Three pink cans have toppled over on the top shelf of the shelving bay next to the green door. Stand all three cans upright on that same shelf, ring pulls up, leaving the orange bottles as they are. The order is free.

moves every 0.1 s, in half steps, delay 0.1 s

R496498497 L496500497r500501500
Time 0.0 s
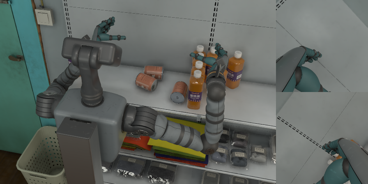C540 R561680524451497587587500549096t515488623i521606624m504606625r487607622l472604602e562749469 L476683573590494542542526413096t515512623i521394624m504394625r487393622l472396602e407745553

L506502513500500502500t500494501i500506501m500506500r500506500l500504502
L519508535501500504500t500490501i500510501m500511500r500511500l500508504
L531512551502500512500t500489503i500506502m500505500r500506500l500505503
L538514558503500525500t500498500i500501500r500501500l500498499
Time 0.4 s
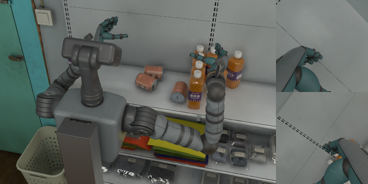C540 R561680524451497587587500549096t515488623i521606624m504606625r487607622l472604602e562749469 L479684579591496542541528413087t515504624i521403626m504402625r487401622l472401605e407746553

L537512556504502531500t500499500i500501500m500501500r500502500l500499500e492468513
L532512547505502533500t500488501i500507501m500505500l500503501e492462513
L527512538505500535500t501474501i500511500m500509500e500464512
L528514532505500535500t500502499i500493498m500502500l500501500e507466511
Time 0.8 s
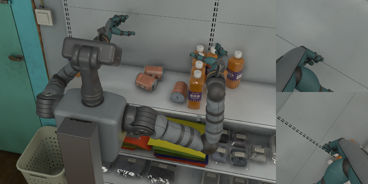C540 R561680524451497587587500549096t515488623i521606624m504606625r487607622l472604602e562749469 L488688591590516541533539414074t515496626i521409628m504404625r488404622l472403606e406740555

L529516524505500535500l501500500e507464511
L526518518505500535500t499515498i500493498m500497500
L523520511505500535500l501503502
L523520507505502535500l500502501
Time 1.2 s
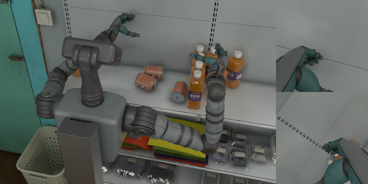C540 R561680524451497587587500549096t515488623i521606624m504606625r487607622l472604602e562749469 L494693596582538542520550416081t515501625i521404626m504405625r488404622l473403606e408733557

L522522501505502535500l499500500
L521524493505500535500
L520528487505500535500l500499500
L519530482505502535500
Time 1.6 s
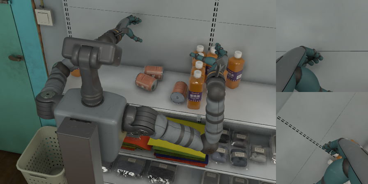C540 R561680524451497587587500549096t515488623i521606624m504606625r487607622l472604602e562749469 L499698597571555543507556417081t515501624i521405626m504405625r488404622l472404606e411726558

L517532478505502535500e516474502
L516534474505500535500
L515534468505500535500
L515536464503502535500l500499500
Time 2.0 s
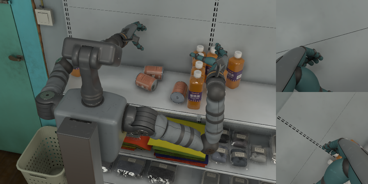C540 R561680524451497587587500549096t515488623i521606624m504606625r487607622l472604602e562749469 L503707592552572546489559420081t515501624i521405626m504405625r488404622l472404607e415721559

L511540461503502533500
L510542459505500533500
L510542457505500535500
L510544457505502535500
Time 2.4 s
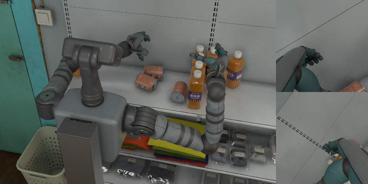C540 R561680524451497587587500549096t515488623i521606624m504606625r487607622l472604602e562749469 L505716583532581549473557422082t515501624i521405626m504405625r488404622l473405607e421718558

L506546456505502535500e533482493
L504546456505500535500e538486491
L504548458503500535500e544494488
L504552460503502533500e540494487
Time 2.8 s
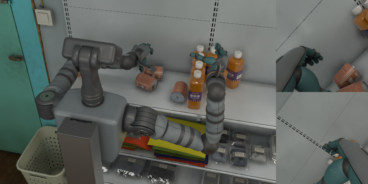C540 R561680524451497587587500549096t515488623i521606624m504606625r487607622l472604602e562749469 L507727574510585552458551425082t515501624i521405626m504405625r488404622l473405607e429715557

L501552466503502525500e528486490
L496548471502500516500e519488493
L495534481e511492495
L495516491500500502500
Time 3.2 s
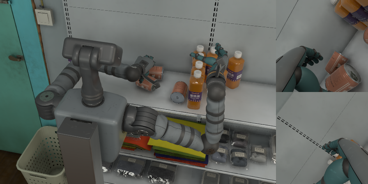C540 R561680524451497587587500549096t515488623i521606624m504606625r487607622l472604602e562749469 L506738568495584554449544426082t515501624i521405626m504405625r488404622l473405607e435713555

hold
L498498498
hold
L499514506
L501538518
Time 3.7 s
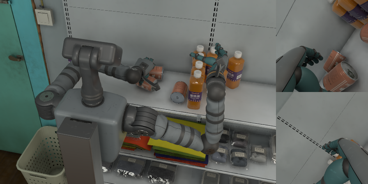C540 R561680524451497587587500549096t515488623i521606624m504606625r487607622l472604602e562749469 L507739567495584553449544426082t515501624i521405626m504405625r488404622l473405607e436712554

L503552525
L501554524500498500500
L499548520
L500538516
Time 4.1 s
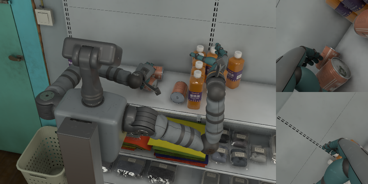C540 R561680524451497587587500549096t515488623i521606624m504606625r487607622l472604602e562749469 L507751573494585553449543425082t515501624i521405626m504405625r488404622l473405607e435718555

L499524510
L497510504
hold
hold
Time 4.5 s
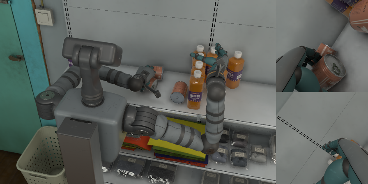C540 R561680524451497587587500549096t515488623i521606624m504606625r487607622l472604602e562749469 L508755575495584553450544426082t515501624i521405626m504405625r488404622l473405607e434721555

hold
hold
L496498497
L494496497
hold
L496498497
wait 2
L498500498t500497500i500501500m500503500r500503500l500503501
L500502498t500495500i500503500m500505500r500505500l500505502
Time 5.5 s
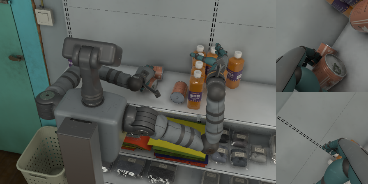C540 R561680524451497587587500549096t515488623i521606624m504606625r487607622l472604602e562749469 L507755575495584553450544426081t515501624i521405626m504405625r488404622l473405607e434721555

Lt500495500m500505500r500505500l500506502
L498502500t500495500i500503500m500505500r500505500l500505501
L498502500t500495500i500503500m500505500r500505500l500504500
L498502500t500495500m500505500r500505500l500504500
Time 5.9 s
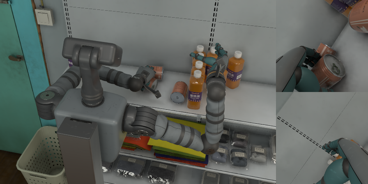C540 R561680524451497587587500549096t515488623i521606624m504606625r487607622l472604602e562749469 L508755575495584553449544426070t515495624i521408626m504411625r488411622l473413610e434722555

Lt500496500i500503500m500505500r500505500l500503500
L498500498t500496500i500503500m500505500r500505500l500504500
Lt500501500m500500499r500505500l500504500
Lt500501500i500503500m500499500r500505500l500503500
Li500503500r500499500l500504500
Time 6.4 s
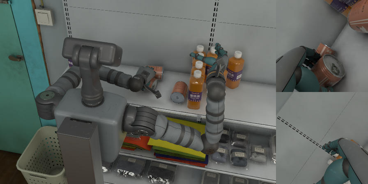C540 R561680524451497587587500549096t515488623i521606624m504606625r487607622l472604602e562749469 L508756575495584553449544426063t515492624i521412626m504415625r488417622l473419609e434722555

Lr500499500
Li500503500l500503500
L496496499i500503500l500503500e500494500
L492478501i500504500l500504500e498482502
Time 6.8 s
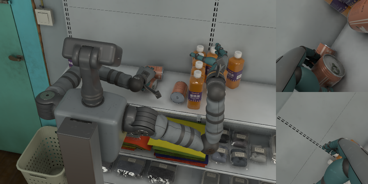C540 R561680524451497587587500549096t515488623i521606624m504606625r487607622l472604602e562749469 L508756575495584553449544426063t515493624i521416626m504414625r487416622l473423609e435722555

L488460502499500496500i500504500e489478505
L479456503492500485500t500494500i500501500m500501500r500501500l500493500
L473460504485498474500t501480498i500507499m500506499r500502500l500493500
L469470506482498469500t502468495i500514498m500510499r500504500
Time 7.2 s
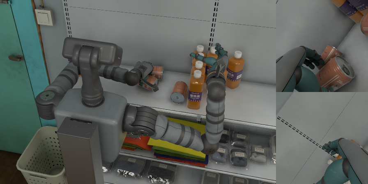C540 R561680524451497587587500549096t515488623i521606624m504606625r487607622l472604602e562749469 L506748575501587550453544424058t515490624i521419626m504415625r488417622l473422610e431718556

L469478506482498467500t499500500i500501500m500501500r500502500l500501500
L471484506482498467500t499506502i500501501m500503501r500505500l500503500
R498500498 L469486508482498467500t499505503i500503501m500504501r500505500l500503500
L467488507482498467500t500498500i500505500m500505500r500505500l500503500e439522500
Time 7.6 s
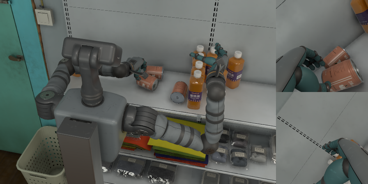C540 R561680524451497587587500549096t515488623i521606624m504606625r487607622l472604602e562749469 L500744577522590537465543417042t515480624i521425626m504421625r488421622l473422610e418722559

L465490507482498467500t500495500i500507500m500506500r500505500l500503500e440520496
L465494507482498467500t500495500i500506500m500506500r500505500l500504500e441522492
L465496507482498467500t500496500i500506500r500505500e439528487
L465496507482498467500t500495500i500507500m500506500r500505500l500504500
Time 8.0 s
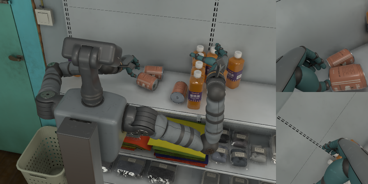C540 R561680524451497587587500549096t515488623i521606624m504606625r487607622l472604602e562749469 L494742578544586526477539411028t515474625i521434626m504429626r488428622l473426610e404727558

L467498507482498467500t500495500i500506500m500506500r500505500l500504500
L467502507482498467500t500495500i500507500m500506500r500505500l500504500
L467504505482498467500t500496500i500507500m500506500r500505500l500505500
L469504506482498467500t500495500i500507500m500506500r500505500l500505500
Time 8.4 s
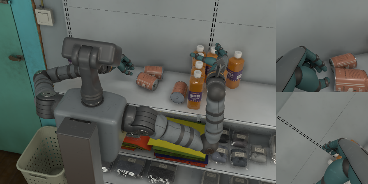C540 R561680524451497587587500549096t515488623i521606624m504606625r487607622l472604602e562749469 L488741580564575515487531406015t515469625i521442626m504436626r488434622l472431610e390734553

L471506506482498467500t500495500i500507500m500506500r500505500l500506500
L471508506482498467500t500495499m500506499r500505500l500506500
L473510504482498467500t500495500m500506500r500505500l500506500
L477512505482498467500t500495500m500505500r500505500l500506500
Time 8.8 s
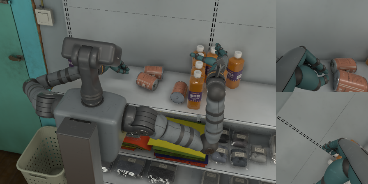C540 R561680524451497587587500549096t515488623i521606624m504606625r487607622l472604602e562749469 L482742581581558507495520402001t515463624i521450625m504443625r488440622l472438610e379740546

L479514503482498469500m500505500r500505500l500506500e470518470
L482518501484498470500t500495499i500501500m500502500r500506500l500506500
L486522502486498472500t500494498i500502499m500502499r500505500
L492516501490500482500
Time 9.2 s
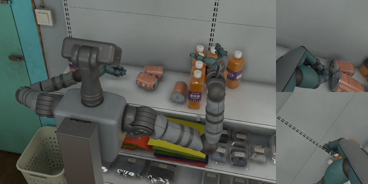C540 R561680524451497587587500549096t515488623i521606624m504606625r487607622l472604602e562749469 L479745582592539502499507400000t515460625i521449626m504448625r488447622l472445610e372745539

L496504499
hold
hold
L512492489505500509500i500503499
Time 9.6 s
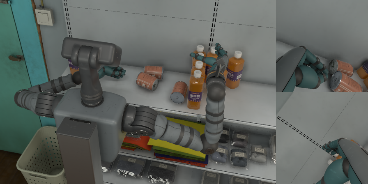C540 R561680524451497587587500549096t515488623i521606624m504606625r487607622l472604602e562749469 L479746582594534501499504400000t515459624i521449626m504449625r488449622l472447610e371747536

L523482481510502518500t500507501i501492501m500489502r499489502l498490502
L525480481513502522500t500528502i501471503m500476503r499474503l498475502
L522484485515502524500t500537501i501462501m500460500r499463501l500462498
L520486485515502524500t500535499i499467498r501472499l501473497
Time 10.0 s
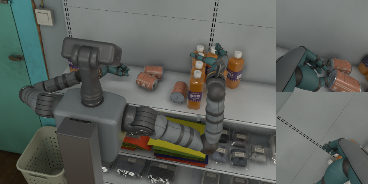C540 R561680524451497587587500549096t515488623i521606624m504606625r487607622l472604602e562749469 L483744579589546503497512401028t515474626i522431628m504432627r486431625l470429612e375746541

L518486484515504524500i499482497l502483495
L518486486515504524500i499492498m500492499r501490498l502492497
L518484486515502524500e536470531
L518486484515502524500m500498500
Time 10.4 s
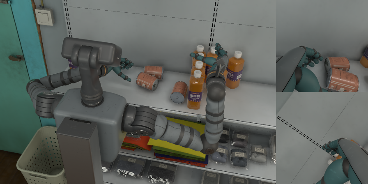C540 R561680524451497587587500549096t515488623i521606624m504606625r487607622l472604602e562749469 L487741577579561507492522403081t515501625i521406626m504406625r488407623l472406607e383742547

L520486485515502524500
L520486485515504526500
L520486487515504526500
L520488485515502524500
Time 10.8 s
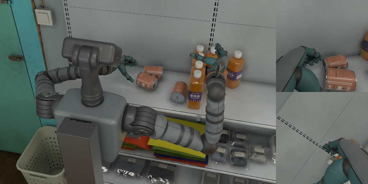C540 R561680524451497587587500549096t515488623i521606624m504606625r487607622l472604602e562749469 L492739574566574513484531406082t515502624i521405625m504405625r488404622l473404606e392735553

L520488485515502524500
L520490487515502524500
L522490487515504524500
L522490485515504524500
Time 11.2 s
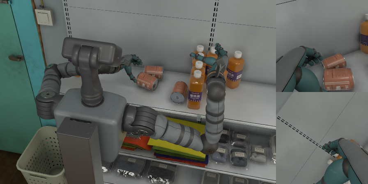C540 R561680524451497587587500549096t515488623i521606624m504606625r487607622l472604602e562749469 L497737572551583521476537410082t515502624i521405625m504405625r488404622l473404606e403729557

L520492487515502524500e548460507
L520494489515502524500
L520496489515502524500
L520498489515504524500
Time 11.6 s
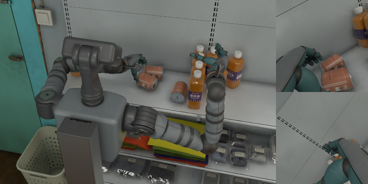C540 R561680524451497587587500549096t515488623i521606624m504606625r487607622l472604602e562749469 L501736570537588529468541415082t515502624i521405625m504405625r488404622l473404606e413721559

L518500490515504524500
L515502492515502524500
L515506494515502524500
L512514498513502522500
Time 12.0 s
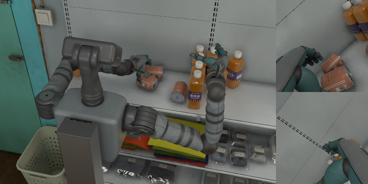C540 R561680524451497587587500549096t515488623i521606624m504606625r487607622l472604602e562749469 L505736568518590540457544421082t515502624i521405625m504405625r488404622l473404606e423715558

L510520501512502518500
L506512503507502511500
hold
L496500499
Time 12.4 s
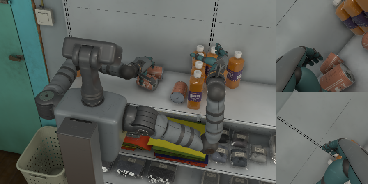C540 R561680524451497587587500549096t515488623i521606624m504606625r487607622l472604602e562749469 L507739569509589546451544424082t515502624i521405625m504405625r488404622l473404606e429713557

L496500497
hold
hold
L501524508t500497500i500501500m500501500r500502500l500502501
L503546519t500488501i500506501m500503500
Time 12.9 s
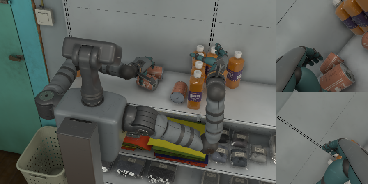C540 R561680524451497587587500549096t515488623i521606624m504606625r487607622l472604602e562749469 L507739569509589545451544425082t515502624i521405625m504405625r488404622l473404606e429713557

L505554523t500497500i500502500m500501500e500524500
L505550521t500489500i500507500m500504500
L504542515t500504499i500498499m500501500
L503532510i500498500
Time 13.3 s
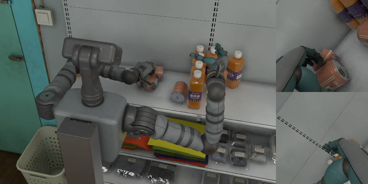C540 R561680524451497587587500549096t515488623i521606624m504606625r487607622l472604602e562749469 L509750574509589545451543424072t515495625i521409626m504407625r488406622l473406607e428719557

L499520506m500499500
Lt500503500i500499500
hold
hold
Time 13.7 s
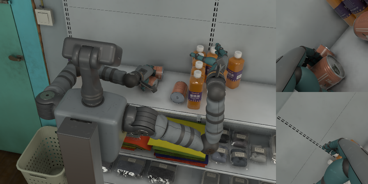C540 R561680524451497587587500549096t515488623i521606624m504606625r487607622l472604602e562749469 L509755576509589545451544424076t515498624i521407626m504408625r488406622l473406607e428722557

L500500498498500500500t500496500i500502500m500503500r500502500l500502501
L502504500496500501500t500494500i500505500m500505500r500504500l500504502
L502506502495500503500m500505500l500504502
L500504502495500503500t500495500i500505500m500505500r500504500l500504501
L498502500t500495500i500505500m500505500r500504500l500505501
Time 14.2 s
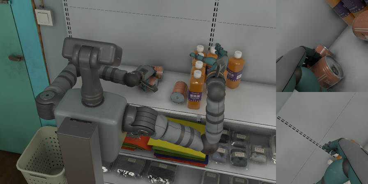C540 R561680524451497587587500549096t515488623i521606624m504606625r487607622l472604602e562749469 L510756576508590543450541423068t515494624i521412625m504412625r488409622l472409609e429722557

Lt500495500i500505500m500505500r500504500l500503500
Lt500495500i500505500m500505500r500504500l499500499
Lt500501500i500505500m500499500r500504500l499497498
Lt500493500i500503500m500501500r500507500l499501498
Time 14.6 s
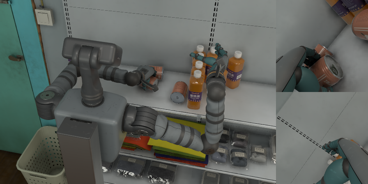C540 R561680524451497587587500549096t515488623i521606624m504606625r487607622l472604602e562749469 L510757576507590542450540423060t515491624i521417625m504416625r488414622l473417611e429722557

Lt501480498i500508499m500505499l499502498
Lt502467494i500514498m500509498r500503499
Lt502465493i500516498r500504499l500499500
Lt501465492i500518497m500510498l500502500
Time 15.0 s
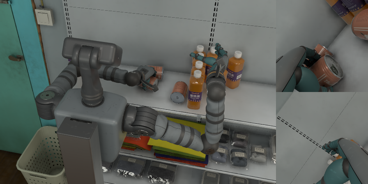C540 R561680524451497587587500549096t515488623i521606624m504606625r487607622l472604602e562749469 L510757576507590542450540423056t516489624i521418625m504417625r487417622l472419609e429722557

hold
Lm500511498l500501500
L496490499r501505500l500502500
L496484497
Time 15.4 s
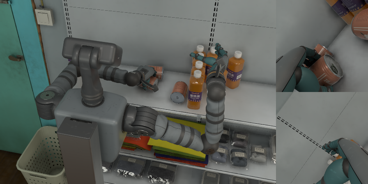C540 R561680524451497587587500549096t515488623i521606624m504606625r487607622l472604602e562749469 L510757576507590542450540423055t516488624i521419625m504417625r487417621l472419609e429722557

L497474492
L494468485500500498500
L488462484496502487500
L481462491493502477500t499465492e465498507
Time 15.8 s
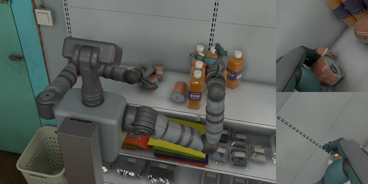C540 R561680524451497587587500549096t515488623i521606624m504606625r487607622l472604602e562749469 L510753575507590542450540423055t516488624i521419625m504417625r488417622l472420609e429720557

L484476496494500483500e473496506
L492490497497500494500
hold
hold
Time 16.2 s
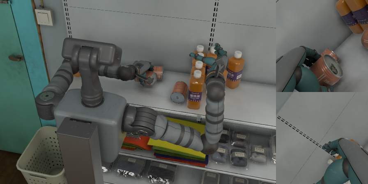C540 R561680524451497587587500549096t515488623i521606624m504606625r487607622l472604602e563749469 L508748574518591538454542422055t516489624i521419625m504417625r488417622l472420609e423719558

hold
hold
L496500499t498465492i499518498m501510499l501502500
hold
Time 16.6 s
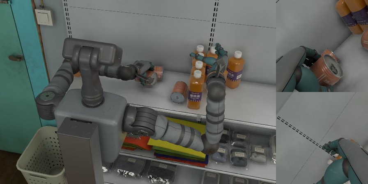C540 R561680524451497587587500549096t515488623i521606624m504606625r487607622l472604602e563749469 L508747573518591538454542422055t516489624i521419625m504417625r488417622l472420609e423719558

L496500497
hold
hold
hold
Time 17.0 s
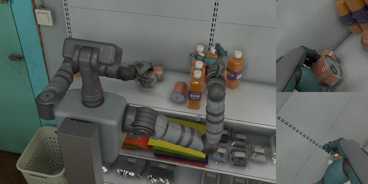C540 R561680524451497587587500549096t515488623i521606624m504606625r487607622l472604602e563749469 L508748574518591538454542422055t515488624i521419625m504417625r488417622l473420609e423720558

L490490499496500485500
L482482499490502472500
L475480503487504466500
L475482503487504466500
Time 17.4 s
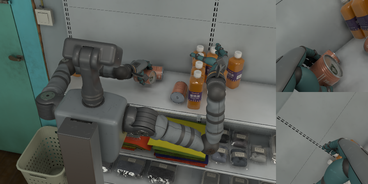C540 R561680524451497587587500549096t515488623i521606624m504606625r487607622l472604602e563749469 L506746574530589533459544420055t515488624i521419625m504417625r488417622l473420609e419722559

L475484503486502468500
L477484505484502468500e447526493
L475488507484504468500e439522489
L471490506484506468500
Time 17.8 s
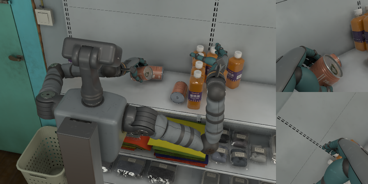C540 R561680524451497587587500549096t515488623i521606624m504606625r487607622l472604602e562749469 L502742575553582522469543416055t515488624i521419625m504417625r488417622l473419609e406728558

L469490506484504468500
L469490506484504470500
L471494508482506469500
L469496508482506469500
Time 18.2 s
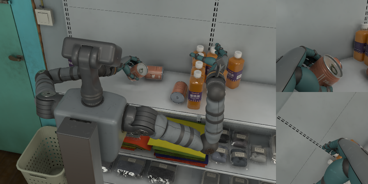C540 R561680524451497587587500549096t515488623i521606624m504606625r487607622l472604602e562749469 L497740576572569510475539412055t515488624i521419625m504417625r488416622l473419609e392734554

L467498507482504471500
L467498505480504471500
L467502505478506471500
L465504507478506473500
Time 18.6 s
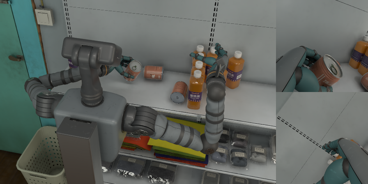C540 R561680524451497587587500549096t515488623i521606624m504606625r487607622l472604602e562749469 L491740577586551498480531407055t514488624i521419625m504417625r488416622l473419609e381740547

L465506505478504473500
L465510503477502475500
L468514500475504476500
L468518496475504476500
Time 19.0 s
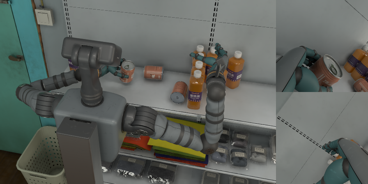C540 R561680524451497587587500549096t515488623i521606624m504606625r487607622l472604602e562749469 L484741578594532488482517403055t514488624i521419625m504417625r488416622l473419609e373743540

L469524490478502481500
L472524486484500488500
L483514490491500493500
L493504495
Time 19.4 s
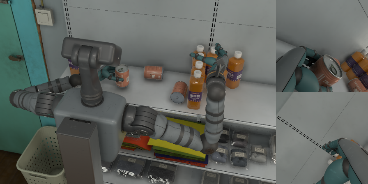C540 R561680524451497587587500549096t515488623i521606624m504606625r487607622l472604602e562749469 L478746577597518483482505402055t514488624i521419625m504417625r488416622l473419609e367745534

Lt501466492m500511498l500503501
hold
hold
Lt502466492l500501500
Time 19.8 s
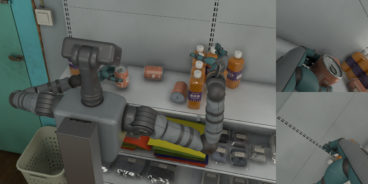C540 R561680524451497587587500549096t515488623i521606624m504606625r487607622l472604602e562749469 L478746577597517483482505402055t514488624i521419625m504417625r488416622l472419609e367746533

L499496496
L501496496
hold
hold
hold
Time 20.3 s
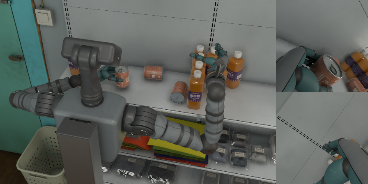C540 R561680524451497587587500549096t515488623i521606624m504606625r487607622l472604602e562749469 L478746576597517483482505402055t514488624i521419625m504417625r488416622l472419609e367746533

L496512499496500501500
L496526499494500501500
L498526498496500501500
L499518496
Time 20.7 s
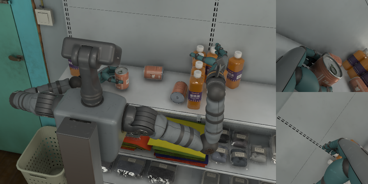C540 R561680524451497587587500549096t515488623i521606624m504606625r487607622l472604602e562749469 L478750577597518482482502402055t514488624i521419625m504417625r488416622l472419609e367746533

L498508498
hold
hold
hold
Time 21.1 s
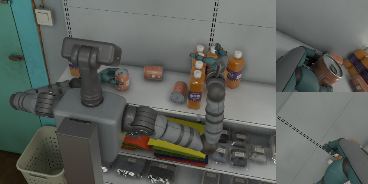C540 R561680524451497587587500549096t515488623i521606624m504606625r487607622l472604602e562749469 L478751576597518482481502402055t515488624i521419625m504417625r488416622l472419609e367747532

Lt500474495i500513498m500508498r500504500l501501500
Lt500491500i500505500m500503500r500501500l500501500
L498500500t500501500i500499500m500499500r500499500l500499500
Lt500501500i500498500m500498500r500498500l499498500
L496498497t500501500i500498500m500498500r500497500l500497500
L496494497i500498500m500497500r500497500l500497500
L490478501t499505500i500494500m500495500r500494500l500493500
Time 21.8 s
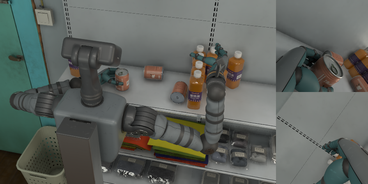C540 R561680524451497587587500549096t515488623i521606624m504606625r487607622l472604602e562749469 L478751576597518482482501402061t516492624i521417625m504415625r488415622l472417609e367747532

L484460502t500509500i500490500m500490500r500490500l500490498
L479442503t500510500i500489500m500490500r500490500l500490497e482444512
L481428505502500502500t500506500i500494500m500494500r500495500
L492418511507498511500m500499500
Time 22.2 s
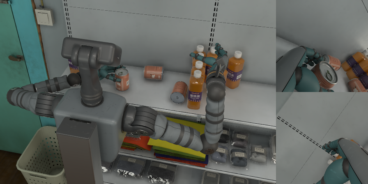C540 R561680524451497587587500549096t515488623i521606624m504606625r487607622l472604602e562749469 L476743577597518482482501402078t515500624i521407626m504406626r488405622l472408608e365740534

L506418513511496520500r500501500
L521430511513496526500
L533446511514496528500
L543462512516494530500
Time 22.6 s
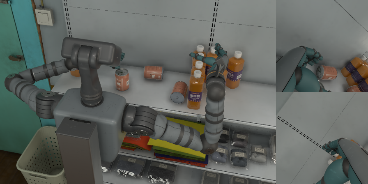C540 R561680524451497587587500549096t515488623i521606624m504606625r487607622l472604602e562749469 L477727580594532486483505402082t515502624i521405626m504404626r488404622l472405607e366727540

L551474511518494531500
L557486512518494529500e572466548
L559496512516494529500
L561506513516494529500
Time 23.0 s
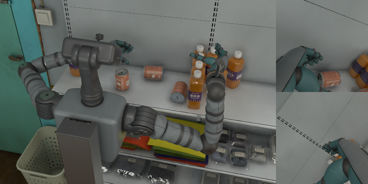C540 R561680524451497587587500549096t515488623i521606624m504606625r487607622l472604602e562749469 L488722584584554495485514402082t515502624i521405626m504405626r488404622l472405607e380719550

L561514513516494529500
L559524512516494530500
L555530510516494530500
L549538509516494529500
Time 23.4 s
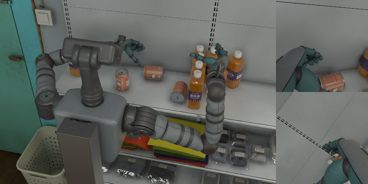C540 R561680524451497587587500549096t515488623i521606624m504606625r487607622l472604602e562749469 L501726587570572506485522404082t515502624i521405626m504405626r488404622l472405607e398714557

L541542510516494527500e574486504
L531544508513494520500
L522540505508496513500
L508526503
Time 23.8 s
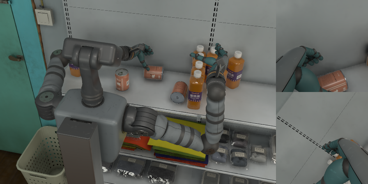C540 R561680524451497587587500549096t515488623i521606624m504606625r487607622l472604602e563749469 L511735590554583517484530406082t515502624i521405626m504405626r488404622l472405607e413711559

hold
hold
hold
L506524503t500497500i500502500m500502500r500502500l500501500
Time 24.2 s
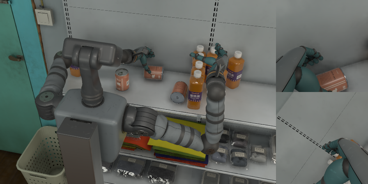C540 R561680524451497587587500549096t515488623i521606624m504606625r487607622l472604602e563749469 L512739591551584519484531406082t515502624i521405626m504405626r488404622l472405607e415713559

L513548508t500496501i500501500m500501500r500503500
L515556510t500486501i500506501m500504500
L513552510t500498500i500501500m500501500
L511544508t500490500i500505500m500503500e514520498
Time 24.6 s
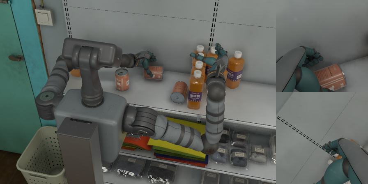C540 R561680524451497587587500549096t515488623i521606624m504606625r487607622l472604602e562749469 L515747593551584519484531406075t515497625i521407626m504406626r488406622l473409608e418718559

L507532505t500506499i500498499m500499500
L504516503t500506499
Lm500499500
L496500499i500499500
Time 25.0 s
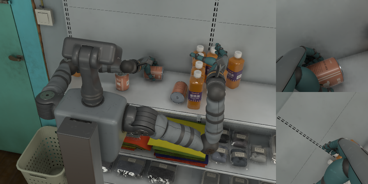C540 R561680524451497587587500549096t515488623i521606624m504606625r487607622l472604602e562749469 L517755594551584519484531406073t515496625i521408625m504407626r488407622l473409608e420721558

hold
Lt500496500i500504500m500503500r500502500l499503501
L498500500t500494500i500505500m500505500r500504500l499505501
Lt500494500i500505500l499501500
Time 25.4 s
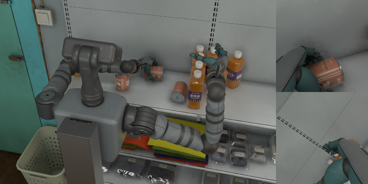C540 R561680524451497587587500549096t515488623i521606624m504606625r487607622l472604602e562749469 L517755594551584519484531406073t515497624i521409625m504408626r488408622l473411609e420721558

Lt500494500i500505500m500505500r500504500l499497499
L498502498t500495500i500505500m500505500r500504500
Lt500499500i500505500m500505500r500504500
L498498500500500500500t500501500i500505500m500505500r500504500
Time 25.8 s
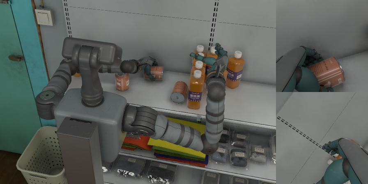C540 R561680524451497587587500549096t515488623i521606624m504606625r487607622l472604602e562749469 L517755595551584519484531406062t515492624i521415625m504415626r488413622l473413610e420722558

Li500501500m500505500r500504500
Li500499500m500505500r500505500
Lt500493500i500503500m500501499r500507500
Lt501479499i500510500m500504499
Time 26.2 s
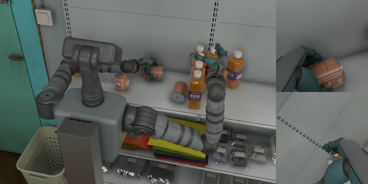C540 R561680524451497587587500549096t515488623i521606624m504606625r487607622l472604602e562749469 L517755595551584519484531406061t515494624i521416625m504419626r488418622l473412610e420722558

Lt502467495i499516498m500507498l500499500
Lt502465494i499518498m500509498r500505499
Lt502465493i499519497m500511498
Lr500506499
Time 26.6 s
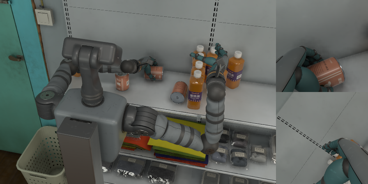C540 R561680524451497587587500549096t515488623i521606624m504606625r487607622l472604602e562749469 L517755595551584518484531406057t516490624i521417625m503418625r488421622l473412609e420722558

Lt501466493m501511498
hold
L496492497
L496486497
L498474498504502503500
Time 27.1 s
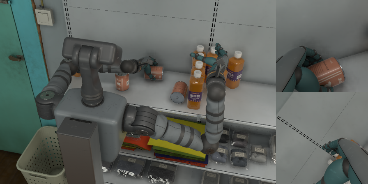C540 R561680524451497587587500549096t515488623i521606624m504606625r487607622l472604602e562749469 L517755595551584518484531406057t516490625i520418625m504419625r487421622l473412609e420721558

L501466496505506505500
L503466494513512510500
L503476494520516517500
L503482494523520521500
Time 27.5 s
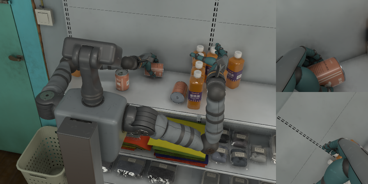C540 R561680524451497587587500549096t515488623i521606624m504606625r487607622l472604602e562749469 L518749594548585520478534409057t516491625i520418625m504419625r487421622l473412609e421718558

L505484495523520521500
L503486494524520519500e510474497
L503488494524520519500t500465493i500519497
L503488494523520521500
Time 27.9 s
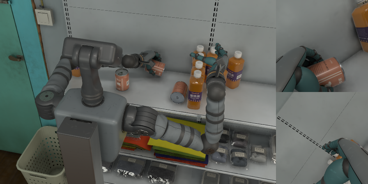C540 R561680524451497587587500549096t515488623i521606624m504606625r487607622l472604602e562749469 L519747594538588529459545421057t516491625i520418625m504419625r487421622l473412609e422712558

L503490492523520521500
L503490492524520519500
L505494493524520519500
L505494495523520521500
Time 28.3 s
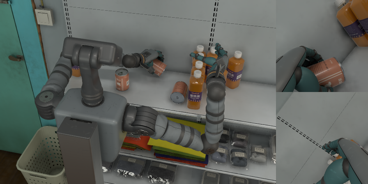C540 R561680524451497587587500549096t515488623i521606624m504606625r487607622l472604602e562749469 L520745593529587540440549437057t515491625i521418625m504419625r487421622l473412609e423708557

L503496494521520521500
L503494492522520519500e511476493
L503496492524518519500
L503496492523520521500
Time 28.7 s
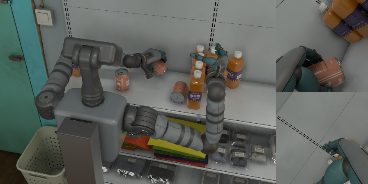C540 R561680524451497587587500549096t515488623i521606624m504606625r487607622l472604602e562749469 L521744593523583551424547456057t515491625i521418625m504419625r487421622l473412609e424704556

L503500492523520521500
L503500494524520519500
L501502494523520521500
L501502494523520521500
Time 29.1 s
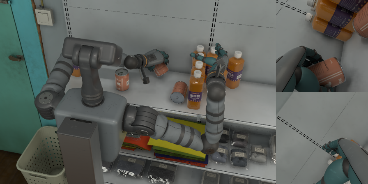C540 R561680524451497587587500549096t515488623i521606624m504606625r487607622l472604602e562749469 L523744592518576562411540477057t515491625i521418625m504419625r487421622l473412609e426701555

L501502494524520519500t499465492m500510498
L501502494522518519500
L501504494521520521500
L501506494523520521500
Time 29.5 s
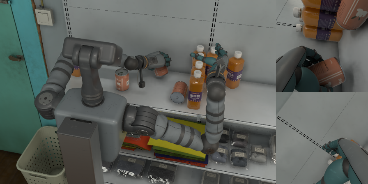C540 R561680524451497587587500549096t515488623i521606624m504606625r487607622l472604602e562749469 L524745592517567572404528497057t515491624i521418625m503419625r487421622l473412609e428698554

L499506494523520521500e518484490
L499508494523520521500
L499508496524518519500e508502497
L499514496522518519500e508510501
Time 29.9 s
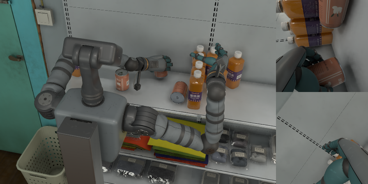C540 R561680524451497587587500549096t515488623i521606624m504606625r487607622l472604602e562749469 L524747592518556581402510515057t515491624i521418625m503419625r487421622l473412609e430694552

L499516496518518517500e508508501
L496510497513510510500e506506501
Le504506501
L496496497500500500500
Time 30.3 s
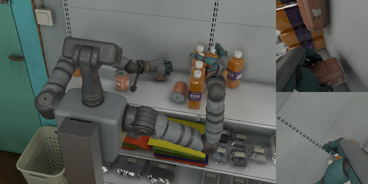C540 R561680524451497587587500549096t515488623i521606624m504606625r487607622l472604602e562749469 L525749592522547585404496527057t515491624i521418625m503419625r487421622l473412609e430696553

hold
L496496497500500500500
L498500498
L498512498
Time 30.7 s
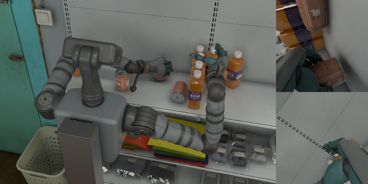C540 R561680524451497587587500549096t515488623i521606624m504606625r487607622l472604602e562749469 L525749592522547585404495527057t515491624i521418625m503419625r487421622l473412609e430696552

L496522497498500500500
L496522497
L496516497
hold
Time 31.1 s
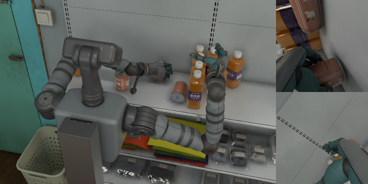C540 R561680524451497587587500549096t515488623i521606624m504606625r487607622l472604602e562749469 L525753592522548585404496527057t515491624i521418625m503419625r487421622l473412609e431699553

hold
hold
L498504498
Lt500473496i500514499m501507499r501504499
Lt500491500i500505500m500502500r500501500
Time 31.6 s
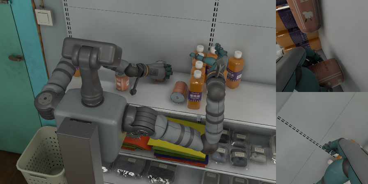C540 R561680524451497587587500549096t515488623i521606624m504606625r487607622l472604602e562749469 L525754592522548585404496527058t514491624i520418625m503419625r488421622l473412609e431700554

L498502498t500501500i500499500m500499500r500499500
L498500498t500501500i500499500m500499500r500499500l500499500
Lt501501500i500498500m500498500r500498500l500498499
Lt501501500i500497500m500497500r500497500l500497499
L497494495t501504500i500494500m500494500r500492500l500494498
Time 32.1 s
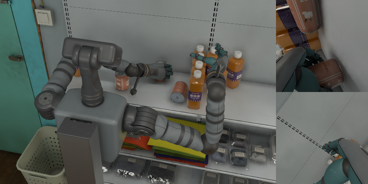C540 R561680524451497587587500549096t515488623i521606624m504606625r487607622l472604602e562749469 L525754592522548585404496527063t514494624i520416625m503417625r487420622l473412609e431700554

L495476489t501508500i500490500m500489500r500487500l499488495
L493458481t501508500i500490500m501490500r500487500l499490495
L492442471494502497500t501505500i501494500l499494497
L493436463485504494500t500501500l500498499
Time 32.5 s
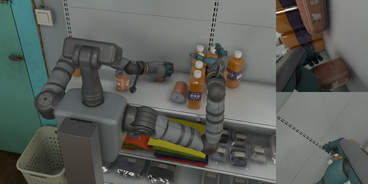C540 R561680524451497587587500549096t515488623i521606624m504606625r487607622l472604602e562749469 L524748589522548585404496527081t515502624i520405625m504406625r487406622l473402606e430696553

L493442463477506491500l500499500
L495456465469508488500t500499500l499500500
L496466469467510487500l500501501
L497474467467510487500
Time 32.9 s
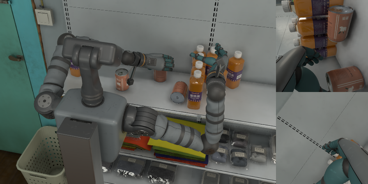C540 R561680524451497587587500549096t515488623i521606624m504606625r487607622l472604602e562749469 L524738581529559575405507531082t515502624i521405625m504405625r487404622l472402606e425686549

L497480467467510487500
L499484465465510487500
L500488468465510487500
L500492468467510487500
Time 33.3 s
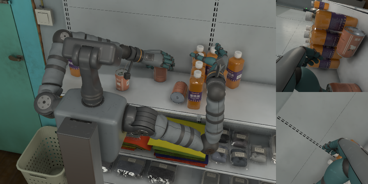C540 R561680524451497587587500549096t515488623i521606624m504606625r487607622l472604602e562749469 L525733573542574552410526535082t515502624i521405625m504405625r487404622l473405607e422680546

L502496470467510487500e512490489
L504500472467510487500e507508505
L504506474467510487500e504522517
L505510477465508487500e499534524
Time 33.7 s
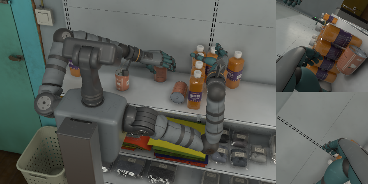C540 R561680524451497587587500549096t515488623i521606624m504606625r487607622l472604602e562749469 L526733566553580529416543533082t515502624i521405625m504405625r487404622l473405607e423677544

L507512479465510487500e500546530
L508516483467510487500e502554531
L514522486471508488500e510558528
L516528488477506491500e517554523
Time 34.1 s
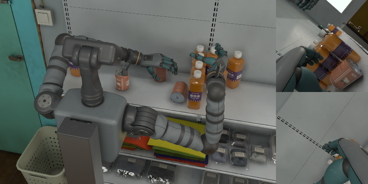C540 R561680524451497587587500549096t515488623i521606624m504606625r487607622l472604602e562749469 L529736561561579505423558525082t515502624i521405625m504405625r487404622l473405607e422687550

L509518491487504494500
hold
hold
L496498497
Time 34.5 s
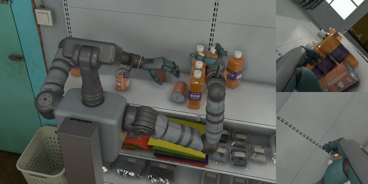C540 R561680524451497587587500549096t515488623i521606624m504606625r487607622l472604602e562749469 L531740560564577496426563522082t515502624i521405625m504405625r487404622l473405607e424694553

L500502498t500497500i500502500m500503500r500502500l499501500
L513522496t500495501m500501500r500503500
L525540493t500486501i500507501m500504500
L531548492t500497500i500501500m500501500
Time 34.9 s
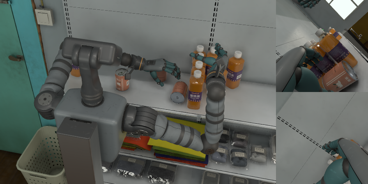C540 R561680524451497587587500549096t515488623i521606624m504606625r487607622l472604602e562749469 L534743559564577497426563522077t515498625i521406626m504407625r487406622l473409608e425696554

L529546492t500492500i500504500m500503500
L523538493t500507499i500498499m500499500
L517528494
L508514497m500499500
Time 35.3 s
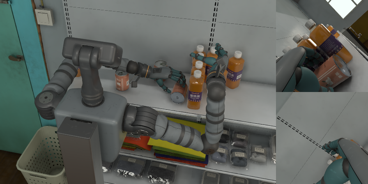C540 R561680524451497587587500549096t515488623i521606624m504606625r487607622l472604602e562749469 L540751558564577497426563522068t515492625i521410626m504409625r487407622l473409609e432704555

L500504498
hold
hold
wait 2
L501502496501500504500t500494500i500506500m500505500r500505500l500505501
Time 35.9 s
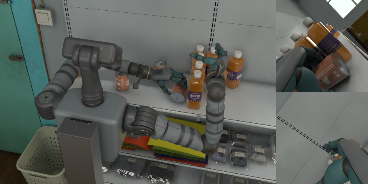C540 R561680524451497587587500549096t515488623i521606624m504606625r487607622l472604602e562749469 L541753558564577497426563522076t515499624i521407625m504408625r487407622l473409609e433706554

L505506497503500508500l500505501
L509506495503500508500t500494500i500506500m500505500r500505500l499503500
L509508495503500508500t500495500i500501500m500505500r500505500l499498499
L505506497503500506500t500495500m500505500r500505500l499497498e515498492
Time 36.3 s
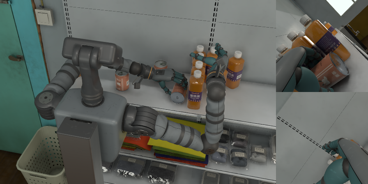C540 R561680524451497587587500549096t515488623i521606624m504606625r487607622l472604602e562749469 L543755558560580498423559523066t515493624i521412625m504412625r487412622l474417611e437704553

L501504496501500504500t500495500m500505500r500505500l499495498e510506497
Lt500499500i500502500m500501500r500505500l499492498
L498502498t501487499i500508500m500503499r500502500
Lt502474497i499514500m500507499r500503500l499495499
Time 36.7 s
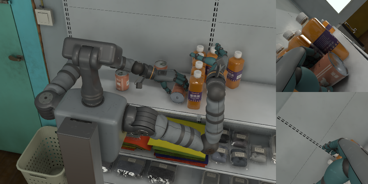C540 R561680524451497587587500549096t515488623i521606624m504606625r487607622l472604602e562749469 L544756558557582499421556524061t515490624i521413625m504415625r487416622l473415610e438704552

L498502498t502466493i499518499m500509499r500504499
Ll500501500
Lt502467492i500520498m500512498
Lr501505500l500501500
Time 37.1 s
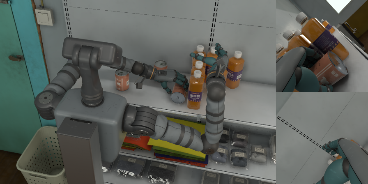C540 R561680524451497587587500549096t515488623i521606624m504606625r487607622l472604602e562749469 L544756558557582499421556524057t516487624i521414625m504415625r487416621l472411609e439704552

Ll500502500
L496500497t501468493
L494494497
L492486499m501512498l500501500
L488474498e492488501
L484464498504500499500e486478500
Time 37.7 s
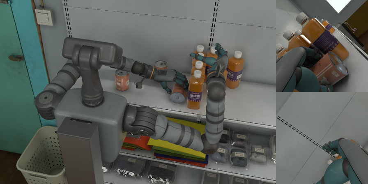C540 R561680524451497587587500549096t515488623i521606624m504606625r487607622l472604602e562749469 L543755558557582499421556524057t516487625i521415626m504416625r488417622l473414609e438703552

L480460495516496498500t501467492l500501500
L481464491528494500500
L481472489533494498500
L483480490535492499500
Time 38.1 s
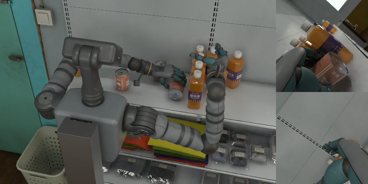C540 R561680524451497587587500549096t515488623i521606624m504606625r487607622l472604602e562749469 L540748558557581510420553528057t516487625i521415626m504416625r488417622l473415609e432698553

L485486490535492499500
L485486490535494499500t500467492l500501500
L485488490535494499500
L485490490536492499500
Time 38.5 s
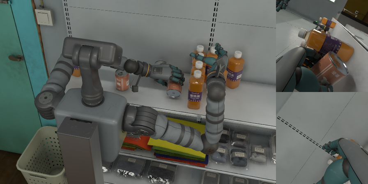C540 R561680524451497587587500549096t515488623i521606624m504606625r487607622l472604602e562749469 L537744557557575534419545537057t516487625i521415626m504416625r488417622l473416609e426701555

L483494490536492499500
L483494490535494499500
L485496490535494499500
L485498490535492499500
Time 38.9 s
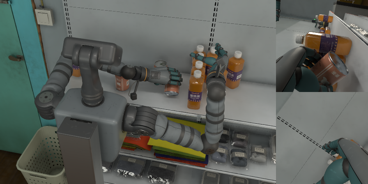C540 R561680524451497587587500549096t515488623i521606624m504606625r487607622l472604602e562749469 L535742556555562556417535543057t516487625i521415626m504416625r488417622l473416609e424706557

L485500490535492499500
L485502492535492499500
L485504492535494499500
L485504492536494499500e521504495
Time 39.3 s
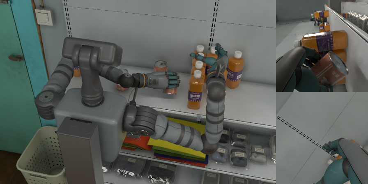C540 R561680524451497587587500549096t515488623i521606624m504606625r487607622l472604602e562749469 L532742555551544573414524546057t516487625i521415626m504416625r488417622l473416609e426709557

L487506492536492499500
L489506492535492499500
L489508494535492499500
L489510494535492499500
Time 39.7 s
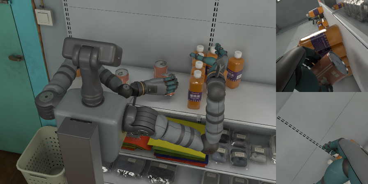C540 R561680524451497587587500549096t515488623i521606624m504606625r487607622l472604602e562749469 L529743554547522585412512546057t516487625i521415626m504416625r488417622l473416609e430711556

L491512495535492499500
L493514495536492499500
Re498502500 L492518497534492501500e519544495
L492520497530494500500e506554497
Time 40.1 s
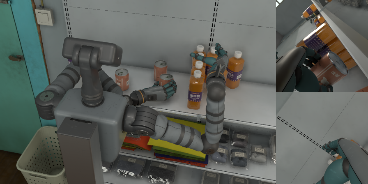C540 R561680524451497587587500549096t515488623i521606624m504606625r487607622l472604602e562749469 L528745554542498591409501542057t516487625i521415626m504416625r488417622l473416609e436715555

L494512497518496499500
hold
L498498498
hold
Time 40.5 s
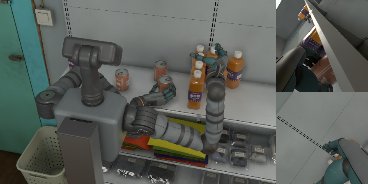C540 R561680524451497587587500549096t515488623i521606624m504606625r487607622l472604602e562749469 L527747554539484591408496539057t516487625i521415626m504416625r488417622l473416609e437723554

L496500499
L496512499e494520501
L496524497e490544499
L498524498e492542497
L498516500e494528497
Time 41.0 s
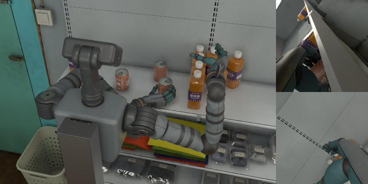C540 R561680524451497587587500549096t515488623i521606624m504606625r487607622l472604602e562749469 L527750554539485591408496539057t516487625i521415626m504416625r488417622l473416609e436728554

L498508498
L496504497
hold
hold
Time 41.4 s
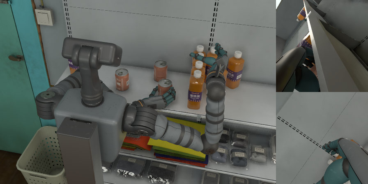C540 R561680524451497587587500549096t515488623i521606624m504606625r487607622l472604602e562749469 L527752554539484591408496539057t515487624i521415626m504416625r488417622l473416609e435731554

Lt499475495i500514499m500508499r500504500l500501500
Lt500491499i500505500m500503500r500501500
L498500498t501500500i500499500m500499500r500499500l500499500
Lt501501500i500498500r500498500l500497500
L498498498t500501500i500498500m500498500r500497500
L497494495t500501500i500497500m500497500r500497500
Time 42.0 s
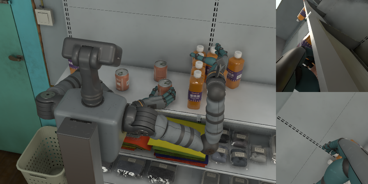C540 R561680524451497587587500549096t515488623i521606624m504606625r487607622l472604602e562749469 L527752554539484591408496539061t515490624i521414626m504415625r487416622l473416609e435731554

L493480489t500505500i500495500m500494500r500495500l500496500
L490466484t500513500i500489500m500489500r500490500l500493498
L487446480t500516500i500486500m500486500r500486500l500489496
L483428479500500500500i500489499m500489500r500488500l500492496e497454508
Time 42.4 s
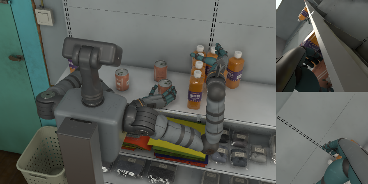C540 R561680524451497587587500549096t515488623i521606624m504606625r487607622l472604602e562749469 L526748552539484591408496539073t515496625i521407626m504408626r487409622l472410609e435730554

L480412481m500495500r500494500
L480404483i500501501l499494497
L480404487m500501500l499494497
L479408493e484438502
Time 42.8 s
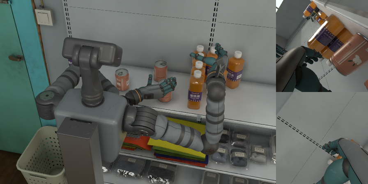C540 R561680524451497587587500549096t515488623i521606624m504606625r487607622l472604602e562749469 L523730548539485591408495539096t515508624i521397625m504398626r487398622l473405607e433719556

L478416495
L478424497
L478436501l499496498
L478450501
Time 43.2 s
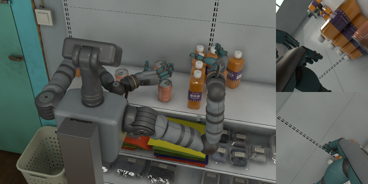C540 R561680524451497587587500549096t515488623i521606624m504606625r487607622l472604602e562749469 L519714547539485591408495539093t515508624i521401626m504399626r487398622l473403606e428707556

L486472500
hold
hold
L498500498
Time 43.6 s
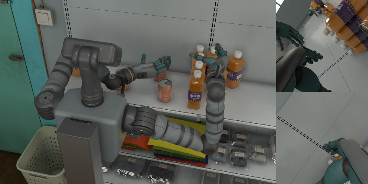C540 R561680524451497587587500549096t515488623i521606624m504606625r487607622l472604602e562749469 L516705548539485591408495539093t515508624i521401626m504399626r487398622l473401605e425703556

hold
hold
hold
hold
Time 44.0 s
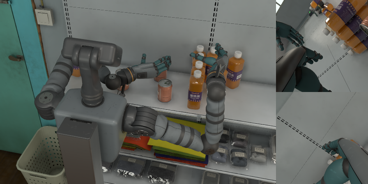C540 R561680524451497587587500549096t515488623i521606624m504606625r487607622l472604602e562749469 L516705548539485591408495539093t515508624i521401626m504399626r487398622l473401605e425703556

hold
hold
hold
hold
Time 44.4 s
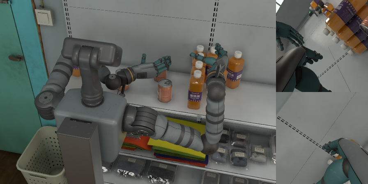C540 R561680524451497587587500549096t515488623i521606624m504606625r487607622l472604602e562749469 L516705548539485591408495539093t515508624i521401626m504399626r487398622l472401605e425703556

done
